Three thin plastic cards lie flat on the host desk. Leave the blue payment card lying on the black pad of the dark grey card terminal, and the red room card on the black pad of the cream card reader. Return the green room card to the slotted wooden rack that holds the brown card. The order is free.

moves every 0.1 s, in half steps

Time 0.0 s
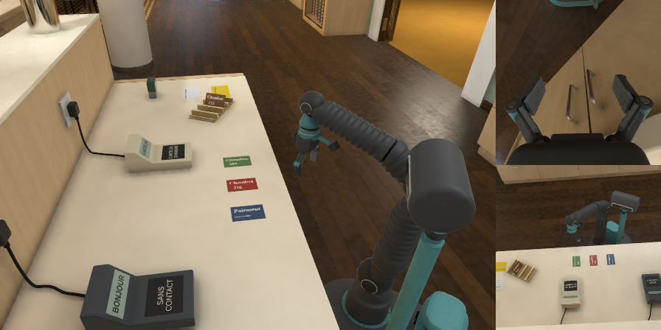C535 R547674493500600500440500420096e618652438

hold
R500496500
R500484500e500484500
R500468500e500466500
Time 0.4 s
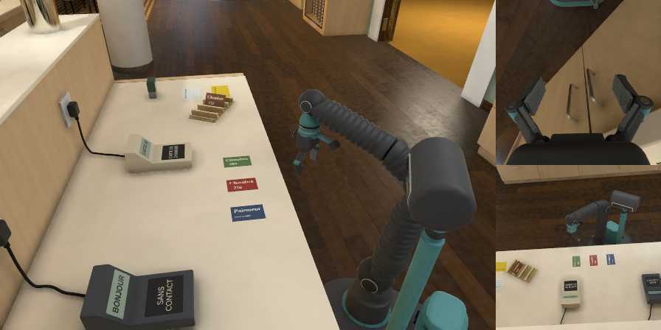C535 R547672493500600500440500420096e618651438

R500454500e500456500
R500448500e497456503
R500448500e497458503
R500456500e498458501
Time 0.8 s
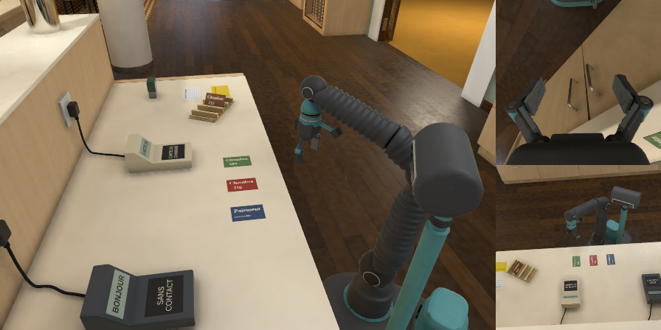C535 R547661493500600500440500420096e618642439

R500460500e500458500
R500460500e500458500
R500458500e500458500
R500458500e500458500
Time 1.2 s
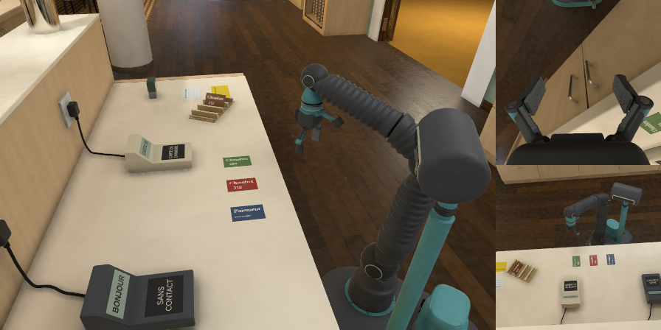C535 R547653493500600500440500420096e618633439

R500466500e503458497
R500482500e505468496
hold
hold
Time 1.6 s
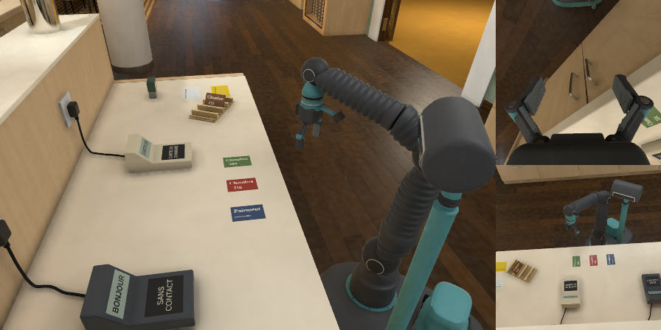C535 R547649493500600500440500420096e618627438

hold
hold
hold
R472496453506486511495
R443494407514470523490
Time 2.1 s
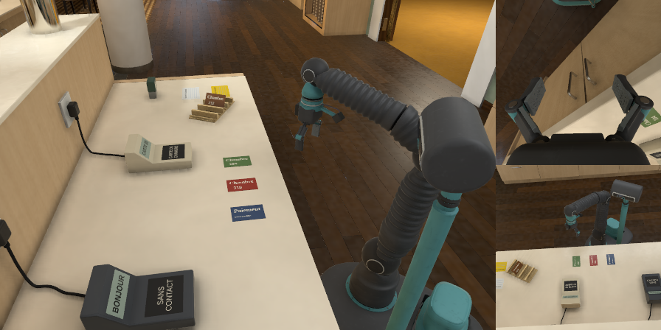C535 R545649490498600501442500418096e620627438

R432492384516464528500
R431494386514464530485
R431492383513464531500
R430492381508462532486
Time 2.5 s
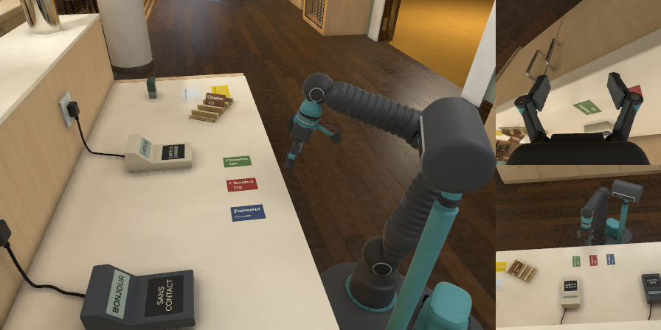C535 R533648469479597510462501407083e632629441

R431492383506462532500
R430494381504464533495
R430492381503464534500
R430492381500462534495
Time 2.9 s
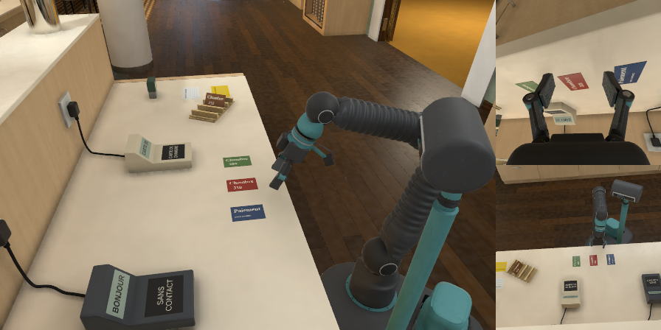C535 R516646441454588506490501400071e633629449

R430492381497462534500
R435492388496464532500
R460494430497476521500
R485498473498490510500
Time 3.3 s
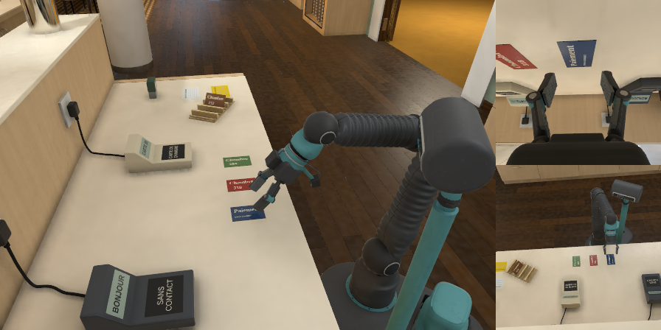C535 R505645421438578493512501401066e628628452

hold
hold
hold
R480526504
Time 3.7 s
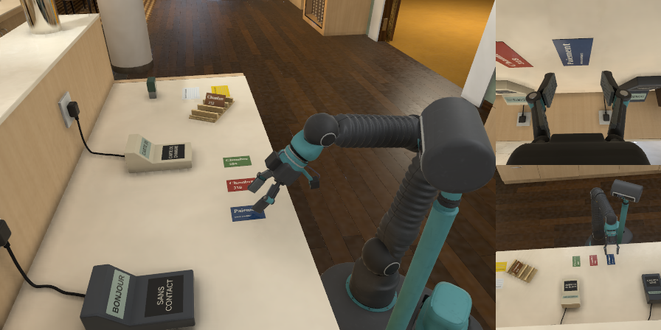C535 R504645419437577491514500401066e629628453

R464550507
R468556506
R488540505
R497522503
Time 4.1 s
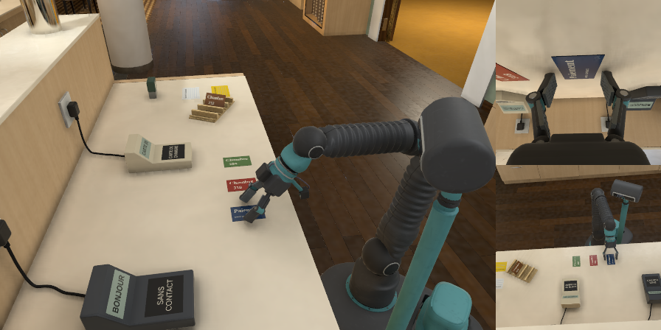C535 R498654420436577491514500401066e627628451

R500510500500502500500
R500510500
hold
hold
R500504500
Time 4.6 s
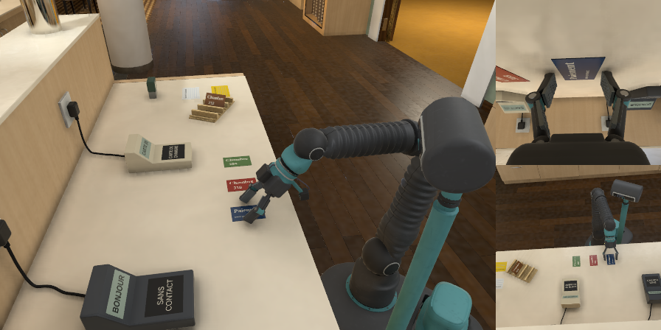C535 R498654420436576491514500401067e627628451

R500498500
hold
hold
hold
R501498502500500500486
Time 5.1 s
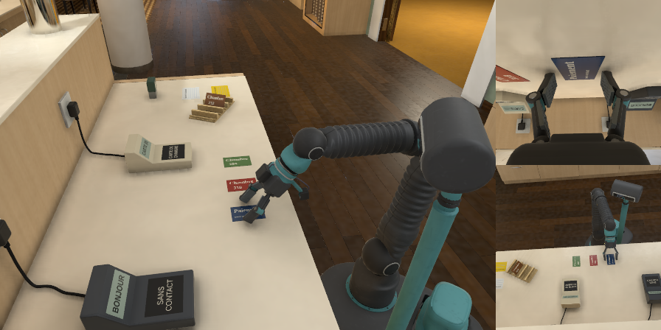C535 R498654420436577492513500401066e627628451

hold
hold
hold
hold
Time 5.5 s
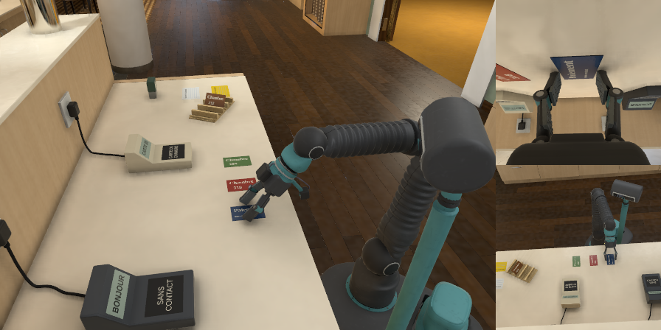C535 R499654421436577491513500401053e627628451

R500502500500500500497
hold
R499502498500500500496
R499502498500500500509
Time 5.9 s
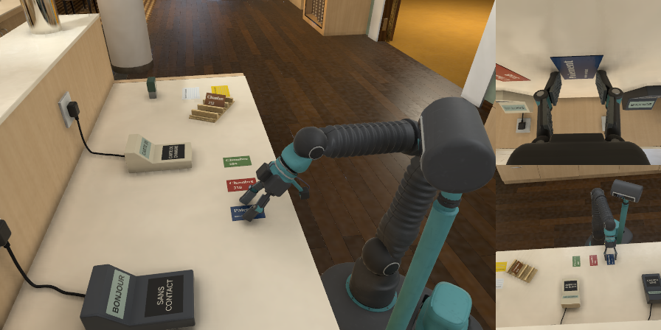C535 R499654421436576491513500401052e627628451

R500502500500500500490
R498502501500500500510
hold
R500502500500500500490
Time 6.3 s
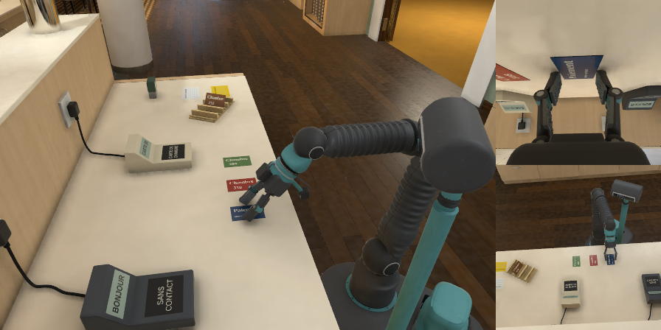C535 R498654421436576491513500401052e627628451

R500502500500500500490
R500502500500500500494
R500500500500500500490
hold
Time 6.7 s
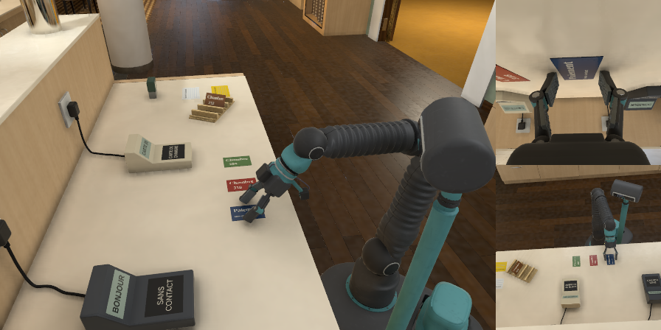C535 R499654421436576491513500401056e627628451

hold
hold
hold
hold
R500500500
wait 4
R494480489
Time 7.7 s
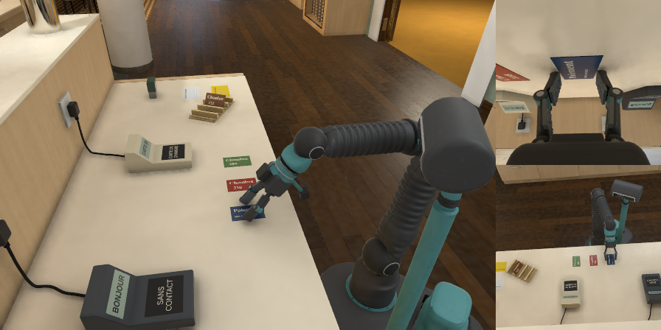C535 R499653420436576491513500401053e627628451

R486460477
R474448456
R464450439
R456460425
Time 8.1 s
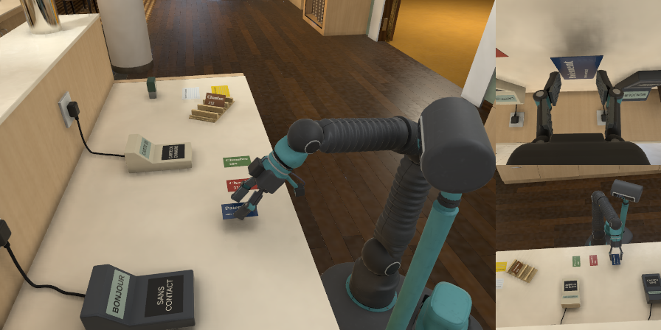C535 R493643410436577492513500401053e618626450

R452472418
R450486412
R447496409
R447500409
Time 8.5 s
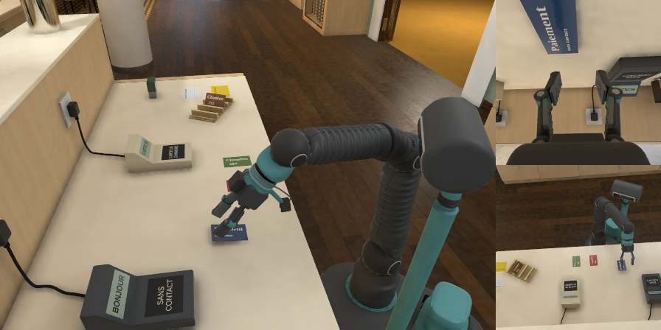C535 R482640392437577492513500401052e601626442

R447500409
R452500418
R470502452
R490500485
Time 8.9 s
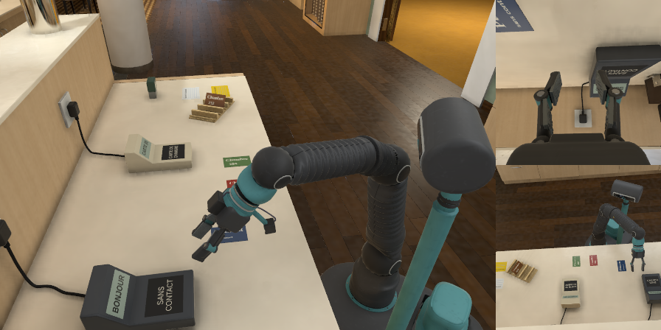C535 R474641378437577492513501401052e587629432

hold
hold
hold
R524506532500500500505
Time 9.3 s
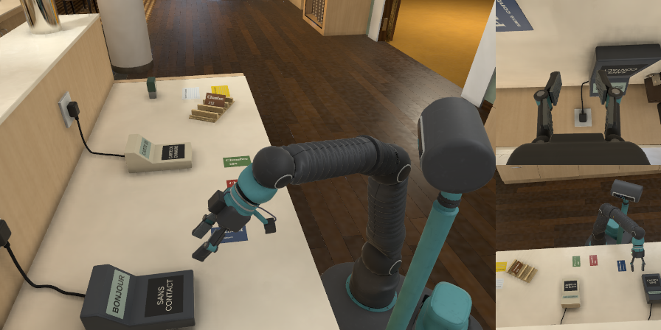C535 R474641378436577492513500401052e587629432

R545512564500500500510
R559512581
R557516578500502500515
R557514578
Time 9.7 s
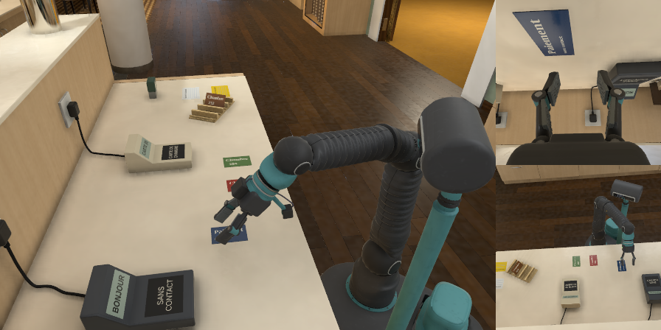C535 R486644395436576492513500401062e603626443

R553514573
R533508546
R513502515500500497500
R500502500
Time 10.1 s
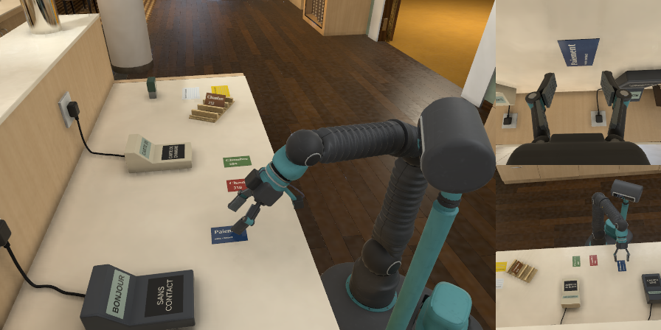C535 R492645402436576491513500401067e613626448

R500500500
hold
R492510499
R476530496
R472542497
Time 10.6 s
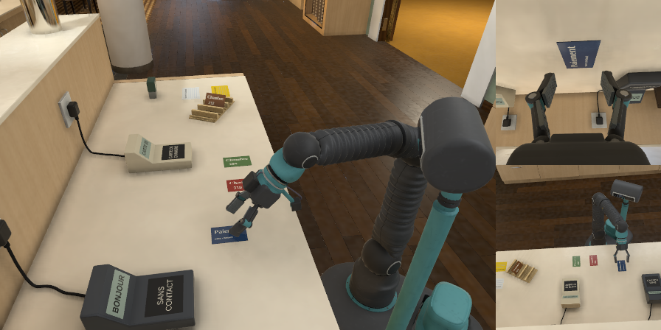C535 R490648402436577492513500401067e611626448

R480538498
R493524501
R497512500
hold
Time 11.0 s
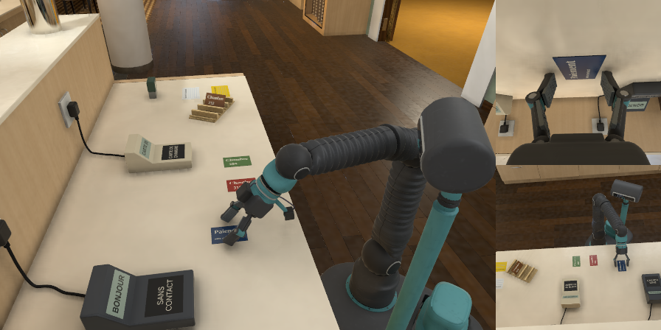C535 R487654402436577492513500401067e610626447

hold
hold
R500500500500500500485
hold
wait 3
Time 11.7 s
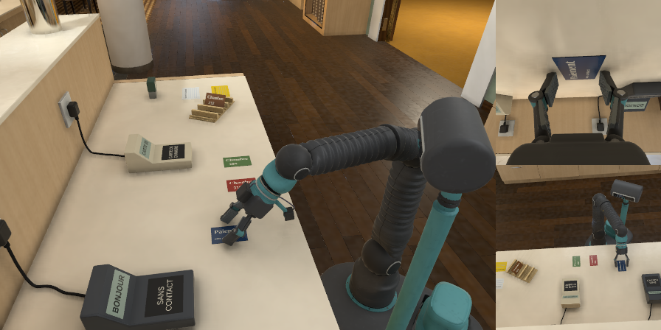C535 R487654402436577492513500401055e610626447

hold
hold
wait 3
R495480491
R488456479
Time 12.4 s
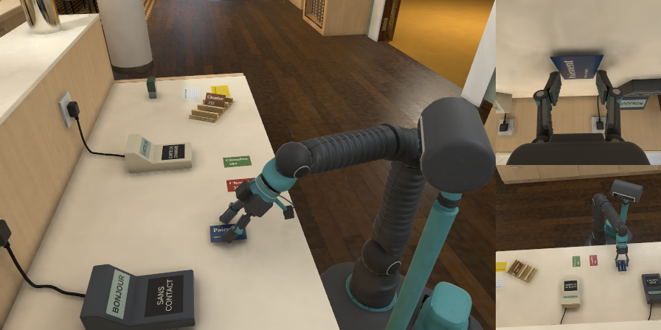C535 R487652401436577492513500401053e609626447

R477442460
R467444442
R457460424
R451478413
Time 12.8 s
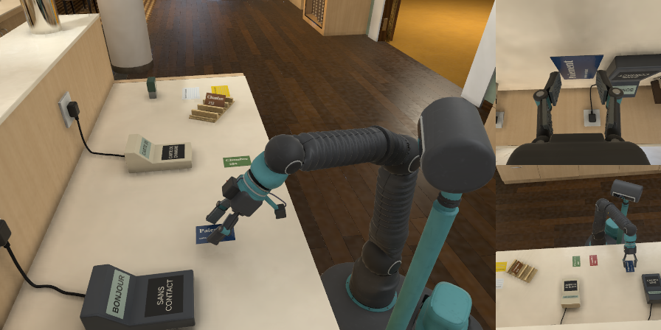C535 R480641390437577492512500401053e597627440

R447492409
R449498407
R448500406
R448502406500498503500
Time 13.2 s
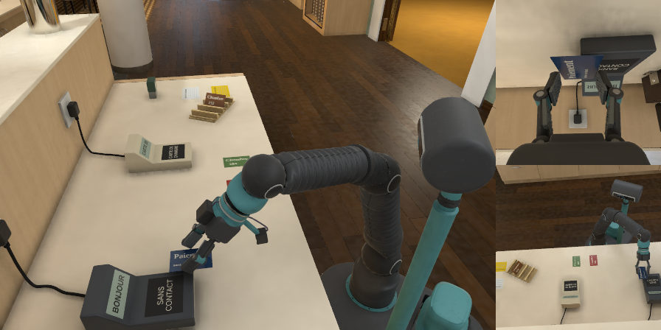C535 R468640368437577492513500401053e580632426

R448502406
R450500412498498501500
R468502443
R486500480
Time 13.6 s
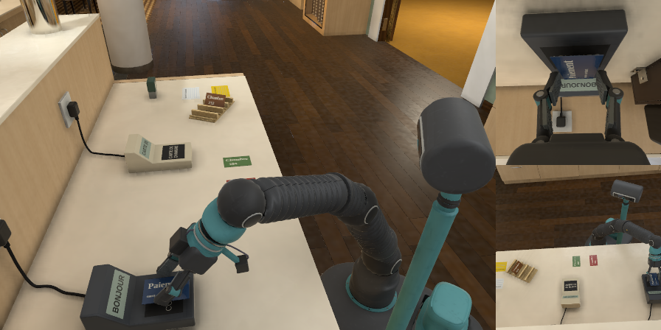C535 R460641354437577492513500401053e563643411

hold
hold
hold
R493514501
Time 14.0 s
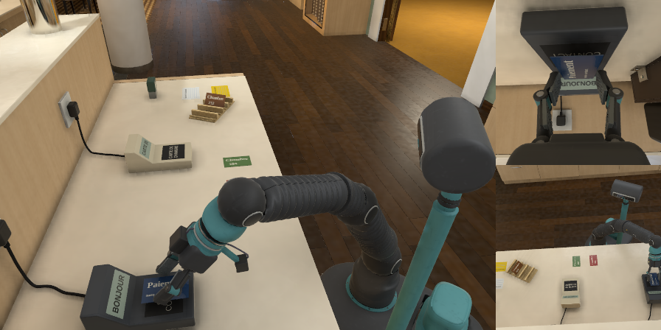C535 R460641354436577491514500401053e563643411

R486528502
R488530502
R497522503
R500512503
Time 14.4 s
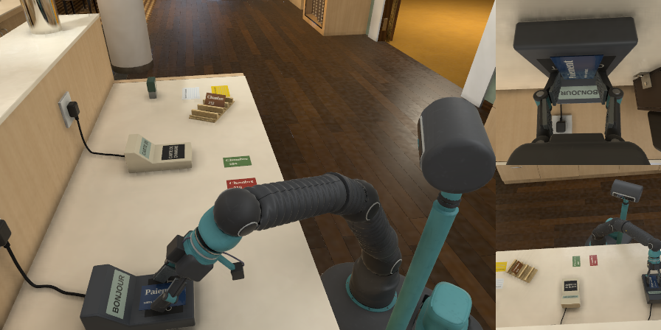C535 R458646354436576491514500401053e564642412

hold
hold
R500502500502502499514
hold
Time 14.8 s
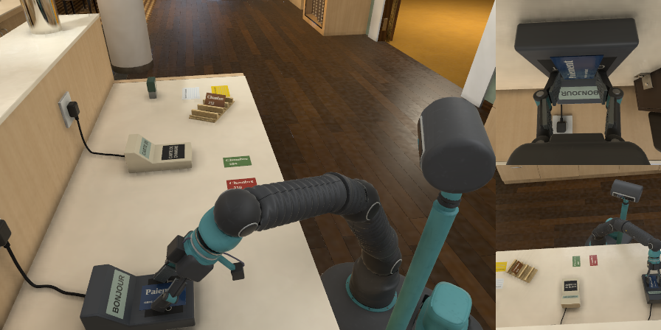C535 R458646354436577492513500401053e565642412

R500502500500500500500
hold
hold
hold
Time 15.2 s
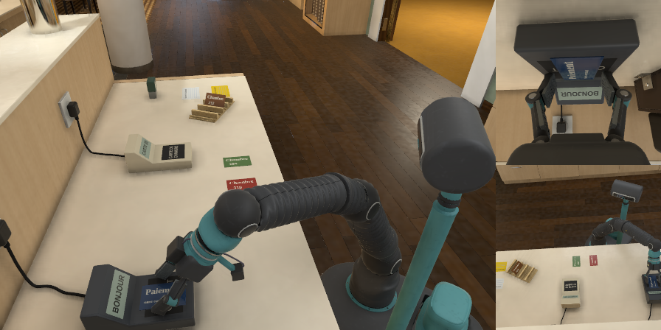C535 R458647354436577492513500401067e565642412

R500498500
hold
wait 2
R515478524
R531460553
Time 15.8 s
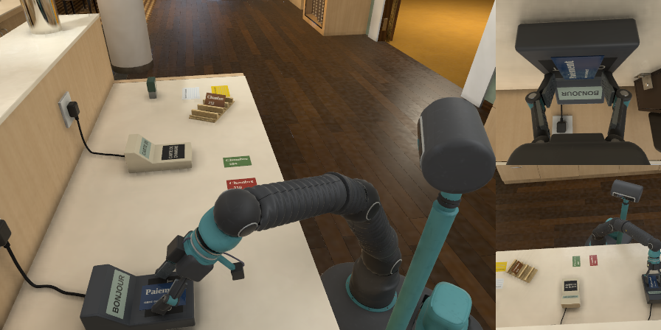C535 R458646355436577492513500401067e566641413

R545464588
R548492608
R553502623
R554506624
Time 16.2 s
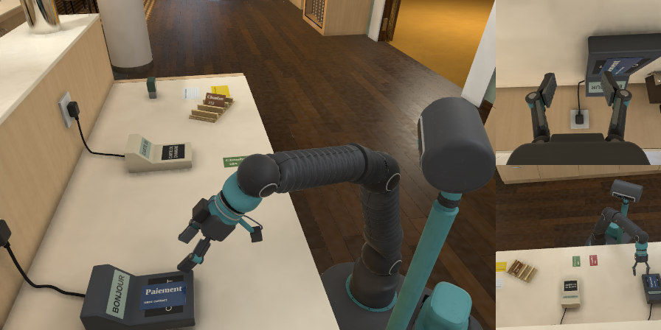C535 R468642376436576491513500401067e582631430

R552506625
R553506623
R553504623
R553504623
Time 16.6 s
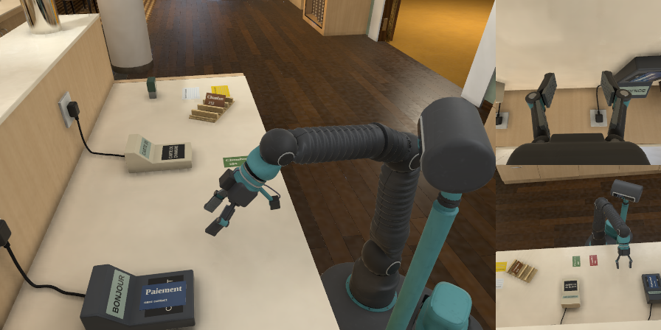C535 R479643403436576491514500401067e602626443

R551504624
R551506624
R551506624502500499500
R551506624
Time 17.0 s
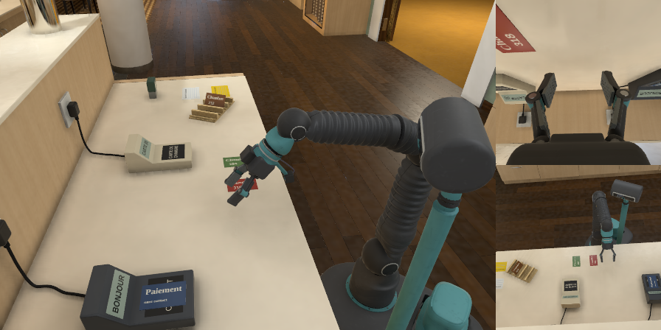C535 R490644429436576491514500401067e619627448

R551506624
R546504615
R529502572
R510502528
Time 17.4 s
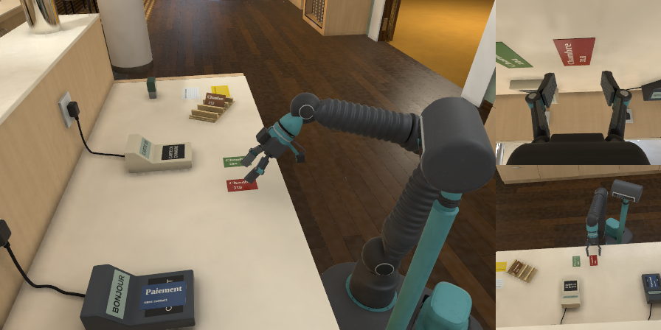C535 R499645451436576490514499401067e629628443

hold
hold
hold
hold
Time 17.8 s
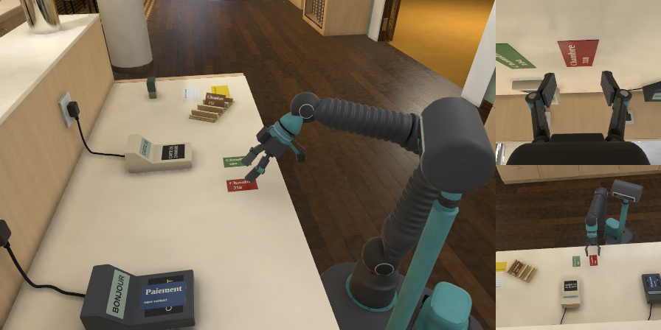C535 R499645451436577491514500401067e628628443

R483520496
R469538494
R472544495
R487532497
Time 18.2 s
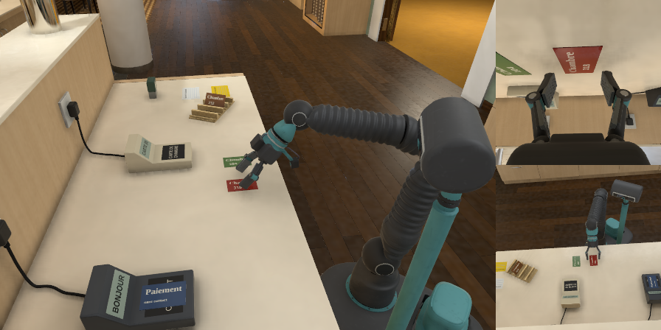C535 R495652450436577491514500401067e626627444

R494518499
hold
R500500500
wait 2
R500500500500502500485
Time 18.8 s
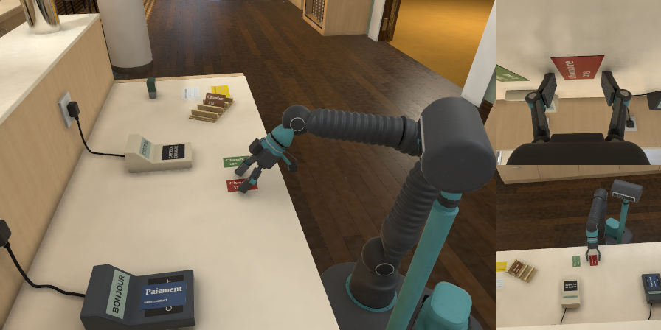C535 R494654450436577491514500401067e626627444

hold
hold
hold
hold
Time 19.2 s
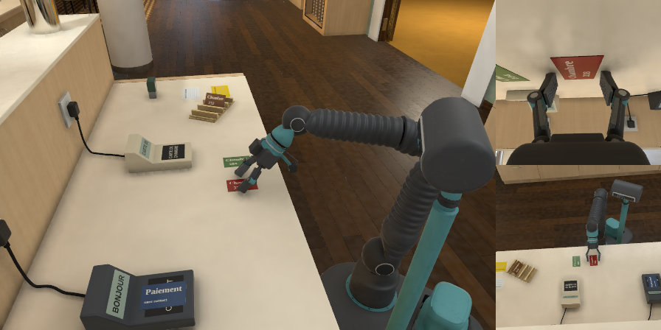C535 R494654450436577492513500401064e626627444

hold
hold
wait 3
R488476507
R473452517
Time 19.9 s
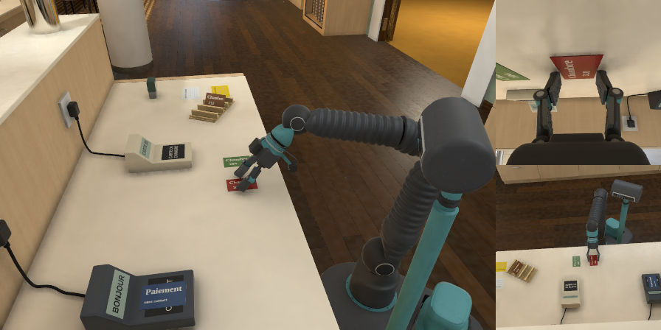C535 R494652450436577492513500401053e625627444

R452442533
R432446544
R415462555
R407480560
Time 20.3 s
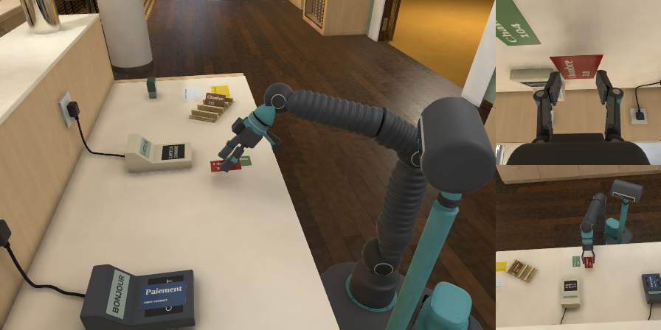C535 R483642457437577492513500401053e608626446

R400494565
R400498565
R400500565
R400502565
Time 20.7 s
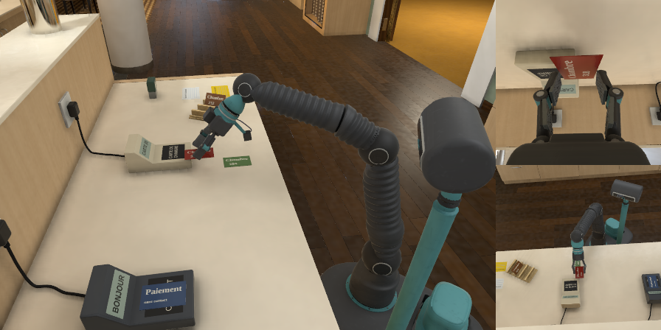C535 R463640470437577492513500401053e584629453

R399502566
R406500562
R440500540
R476500515500498503500
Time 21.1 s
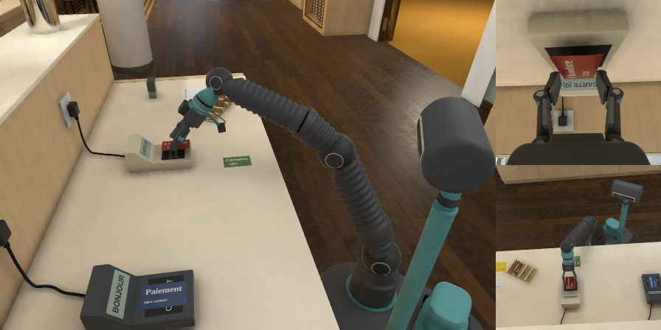C535 R443641483437577492513500401053e561639462

hold
hold
hold
R495514497
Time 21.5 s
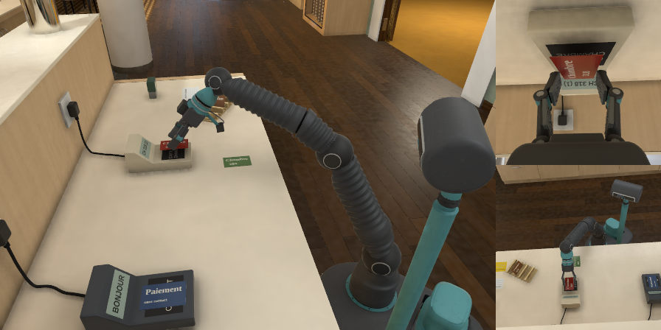C535 R442640484436576491514500401053e561639462

R488528492
R491532492
R497524497
R500512500
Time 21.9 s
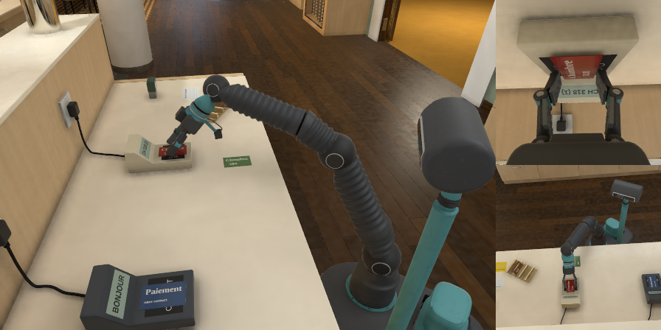C535 R440646483436576491514500401053e562638461

hold
hold
R500502500500500500514
hold
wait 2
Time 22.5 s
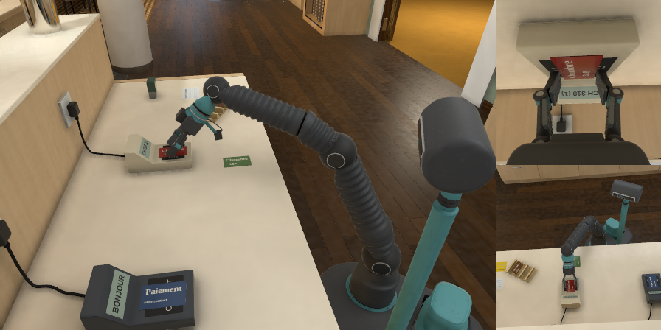C535 R440646483436576491514500401053e563638461

R500500500
hold
hold
hold
R523484499500500500495
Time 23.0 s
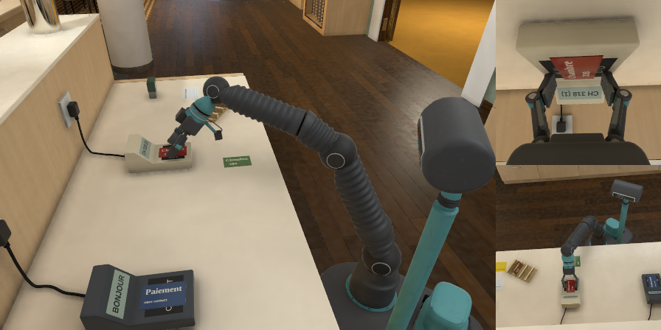C535 R440646483436576491514500401067e563638461

R550470497500500500485
R584476498
R604500497500500497475
R617506494
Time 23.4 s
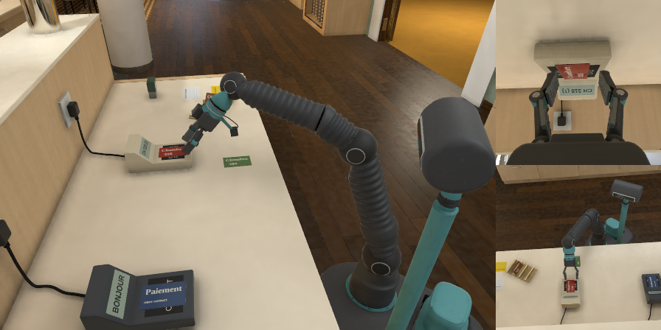C535 R455643482436576491514500401053e578631457

R617506494500500500479
R618506495500500500500
R618506495500500497488
R618506495
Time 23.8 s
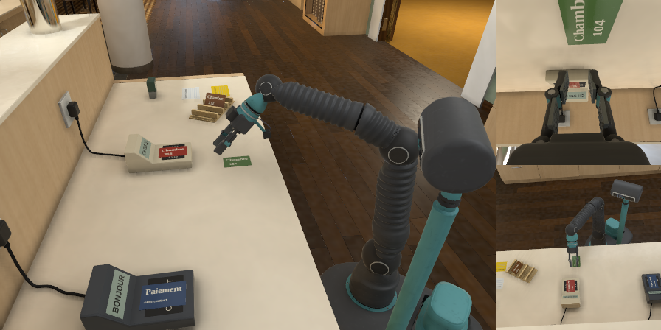C535 R480645481436576491514500401024e603626448

R608506496
R568504498
R524502498
hold
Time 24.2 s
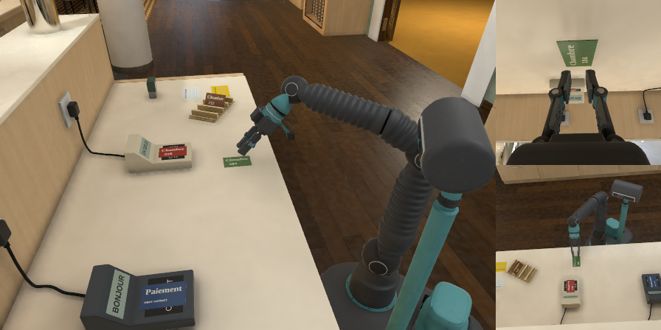C535 R495646480436576491514500401022e615626442

R498498501
hold
R486510499
R464528494
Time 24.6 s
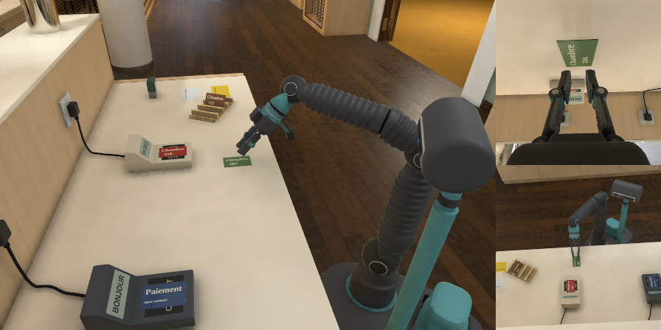C535 R495645480437577491514500401022e614626443

R458540493
R473538496
R506526501501502502500
R541512505501504502500
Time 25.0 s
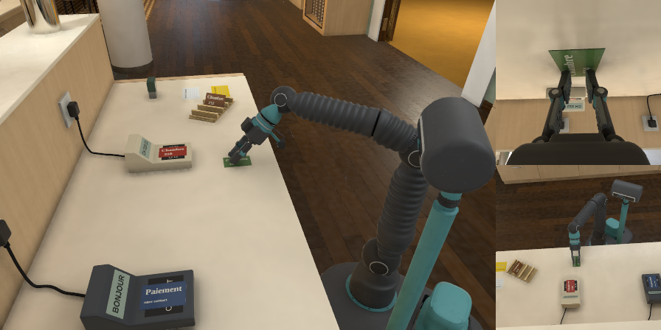C535 R489653479436577492513500401022e612626444

R566506510500504500500
R573506512499504498500
R573506509499504498500
R573506509500506497500
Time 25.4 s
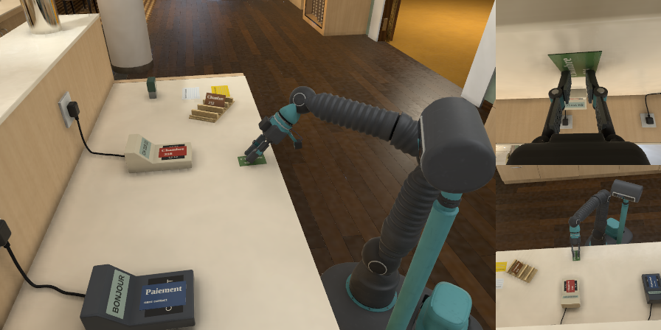C535 R503653481435576493510500401022e623627437

R573506512
R573506512500504497500
R557506509500504497500
R529506504
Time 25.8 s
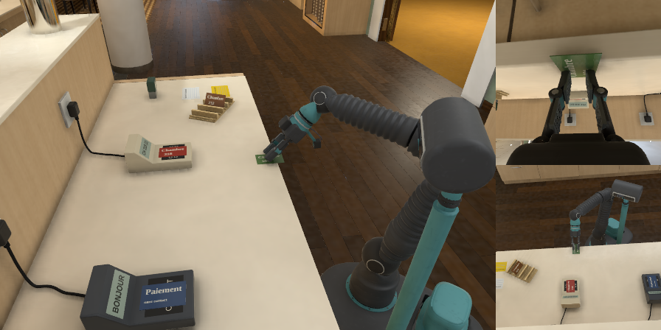C535 R516653483435576495507500400022e630630429

hold
hold
R505488503494502499500
R511474507485504504504
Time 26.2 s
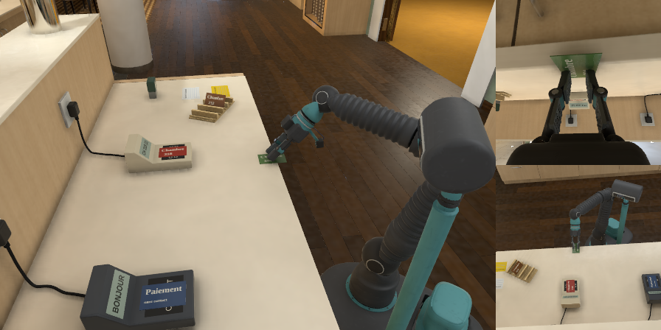C535 R519653484435576495506499400022e630630429

R521472516467510514500
R533484524447516521500
R540494529435516523500
R540498529434514521500
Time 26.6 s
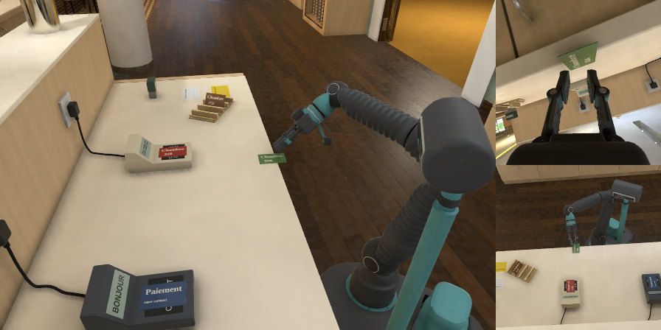C535 R525649488425563478499466406026e624630424

R539502528433510517500
R536504525429506512500
R531510521428504508500
R523516515427502506500
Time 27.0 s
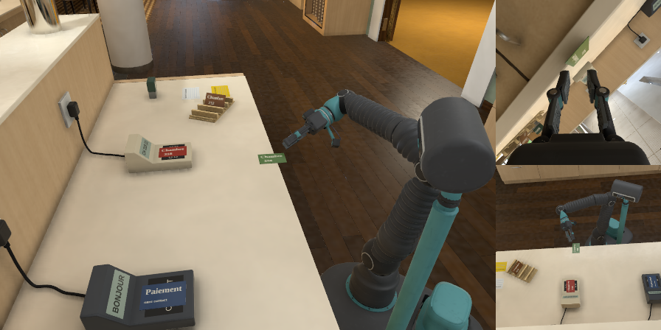C535 R532649493418541460499429429026e615628428

R513524510427502503500
R505532506428502500500
R501534502428500500500
R500534500433498501500
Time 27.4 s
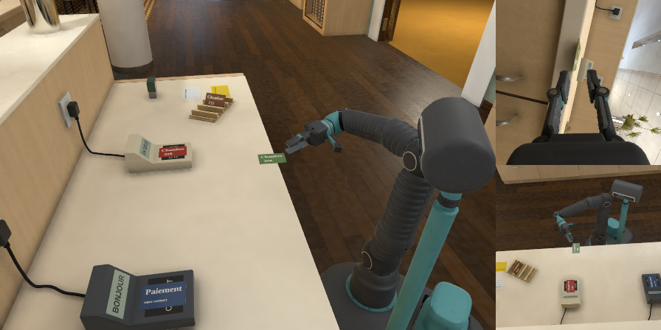C535 R534654495417514447500403475026e611626437

R500522500457498499500
hold
R499500498498500501500
hold
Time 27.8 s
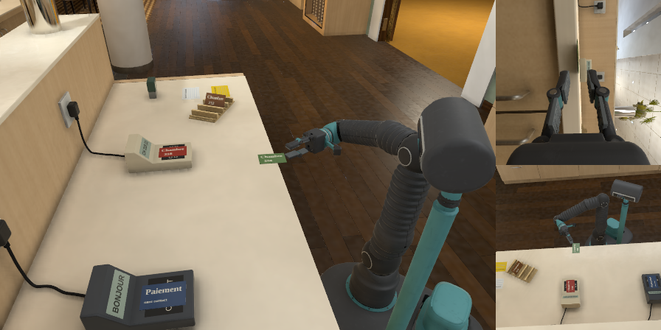C535 R534658495417500444500400500026e610626440

R500500500500500500500
R493500495
R481500487
R471500480
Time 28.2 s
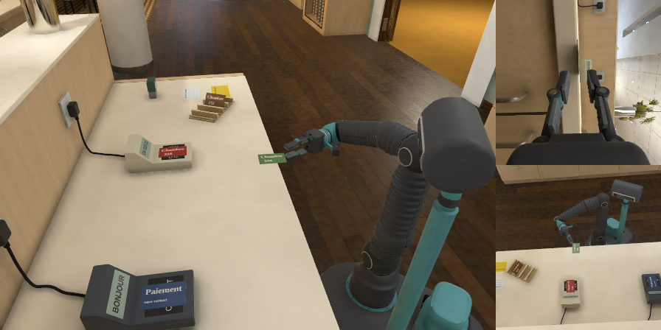C535 R532658494417500444500400500026e610626440

R468500477
R475500482
R488500492
hold
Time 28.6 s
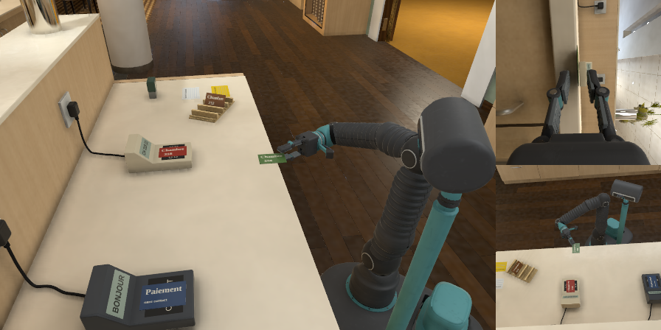C535 R527658490417500444500400500026e611626439

hold
R500500500500500500474
hold
hold
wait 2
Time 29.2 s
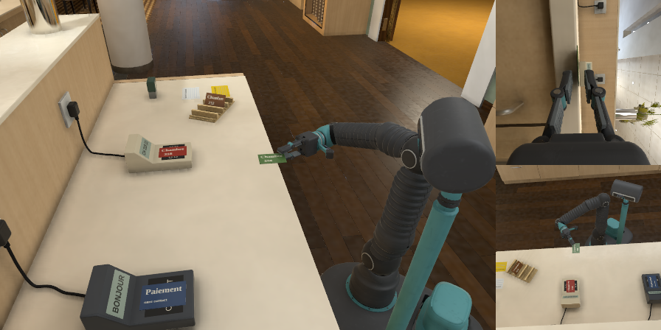C535 R527658490417500444500400500010e611626439

hold
hold
hold
hold
hold
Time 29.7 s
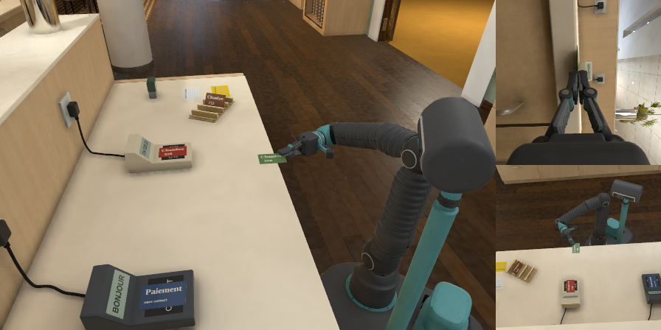C535 R527658490417500444500400500000e611626439

R483468514513508503500
R463436531527514504500
R444428552540512501500
R432442572544508497500
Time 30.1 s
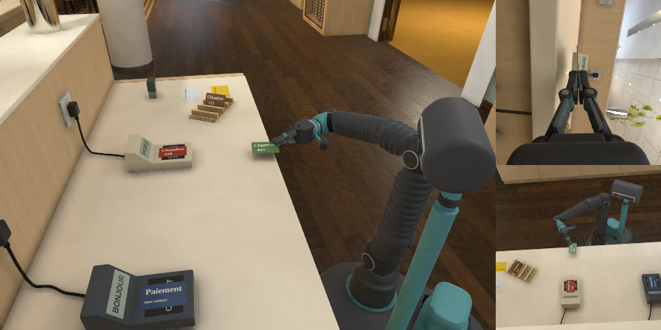C535 R521648496414508450501401483000e611626439

R426460590550510492500
R426474598555514488500
R425480604557518487500
R426480605558520488500
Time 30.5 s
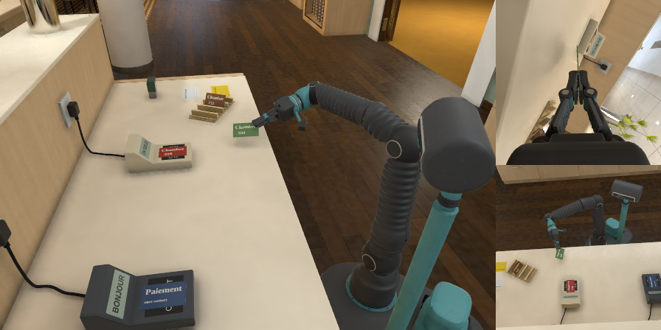C535 R505642516412532464490415448000e604626453

R426478605559520490500
R426478605559520493500
R426478605557518494500
R426478605557518497500
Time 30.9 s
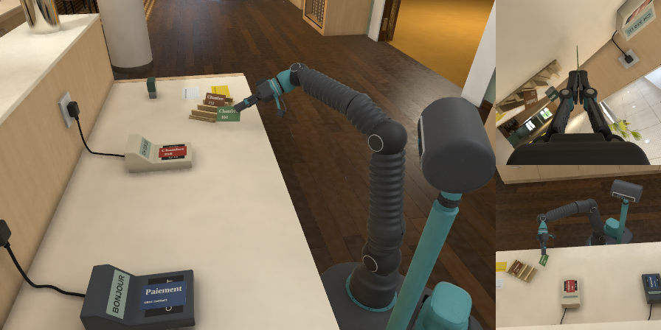C535 R490637538412547492477444421000e595629465

R425480604554518496500
R428482601548516499500
R433496592538512499500
R443512576526510499500
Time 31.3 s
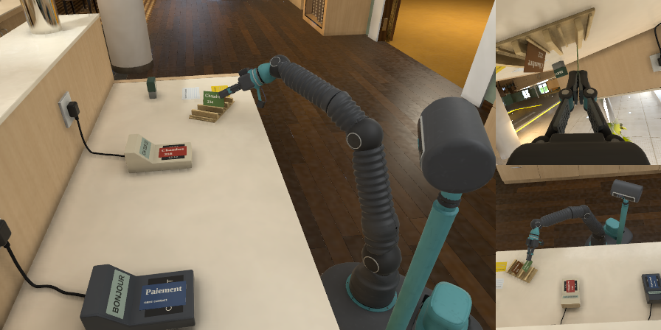C535 R475634558414548517468473409000e583634477

R465512545514506501500
hold
R498498501
hold
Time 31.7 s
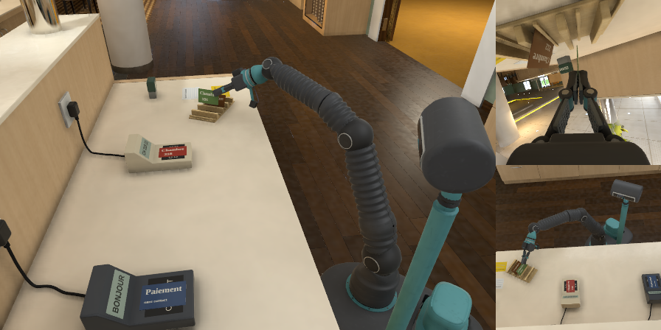C535 R471636564414546522465479409000e580636480

R500502500
R500510500
R500526500496498501500
R500534500491496502500
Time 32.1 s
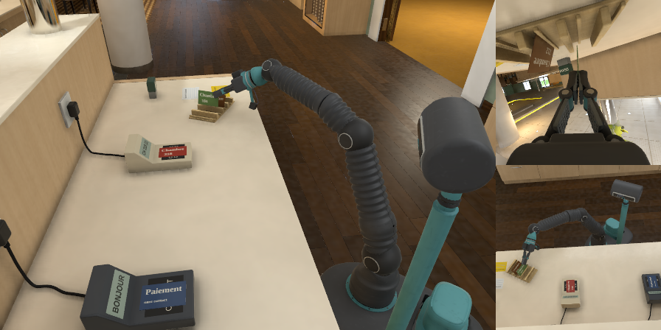C535 R470639564414546521466478409000e580636480

R501530502488498505500
R503524503487498506500
R502520506485500504500
R501514504488500502500
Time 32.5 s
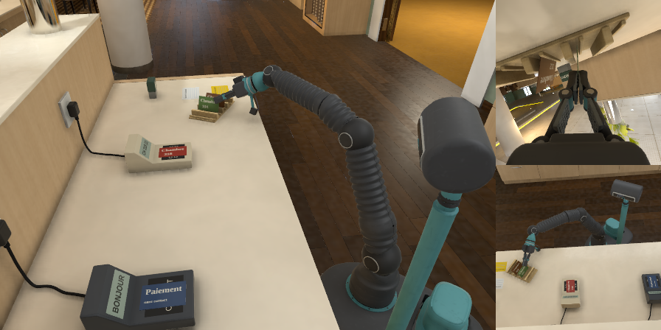C535 R471644565412545516468468411000e581636481

hold
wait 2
R500500500500500500510
R500500500500500500508
hold
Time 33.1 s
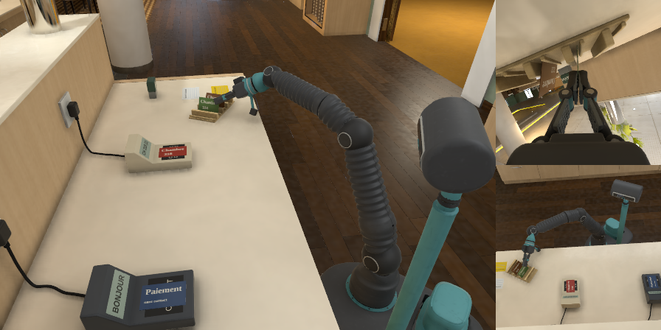C535 R471645565412545515468466412000e580636482

hold
hold
hold
R509494498
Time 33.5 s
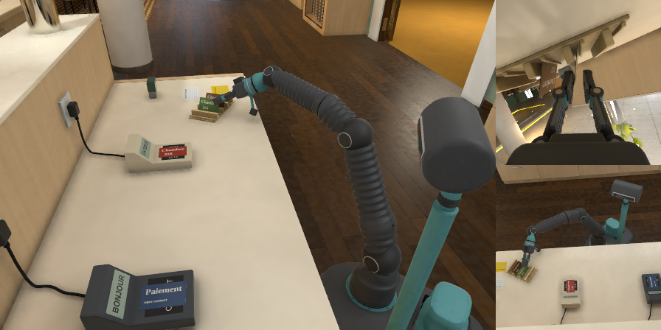C535 R471645565412545515468466412014e580636482

R527486495
R540472492500500500512
R543458493
R542448494500500500533
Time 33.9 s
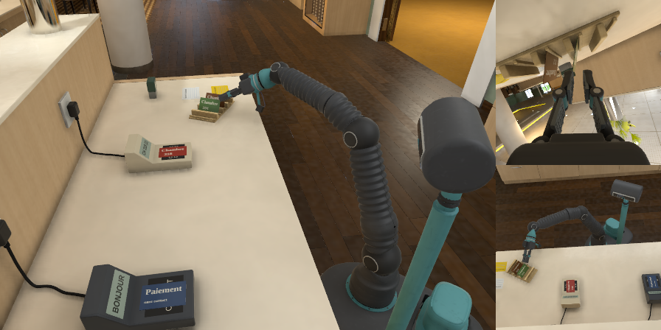C535 R478640564412545514468466412014e584634479

R542440494
R531452497
R516474497
hold
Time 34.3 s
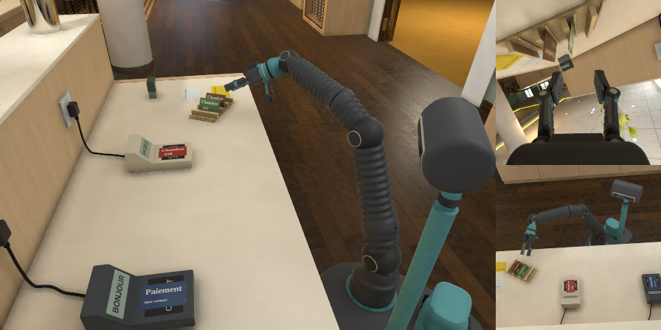C535 R484630563412545515468466412047e587633478

hold
hold
hold
hold
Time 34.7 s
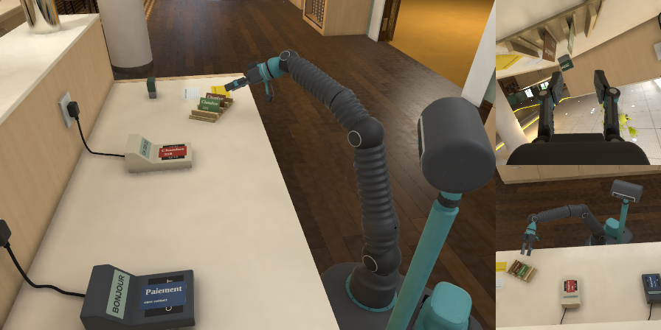C535 R484630563412545515468466412047e587633478

hold
hold
hold
hold
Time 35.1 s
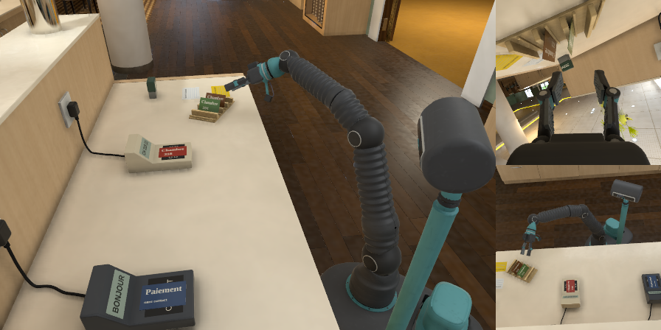C535 R484630563412545515468466412047e587633478

done
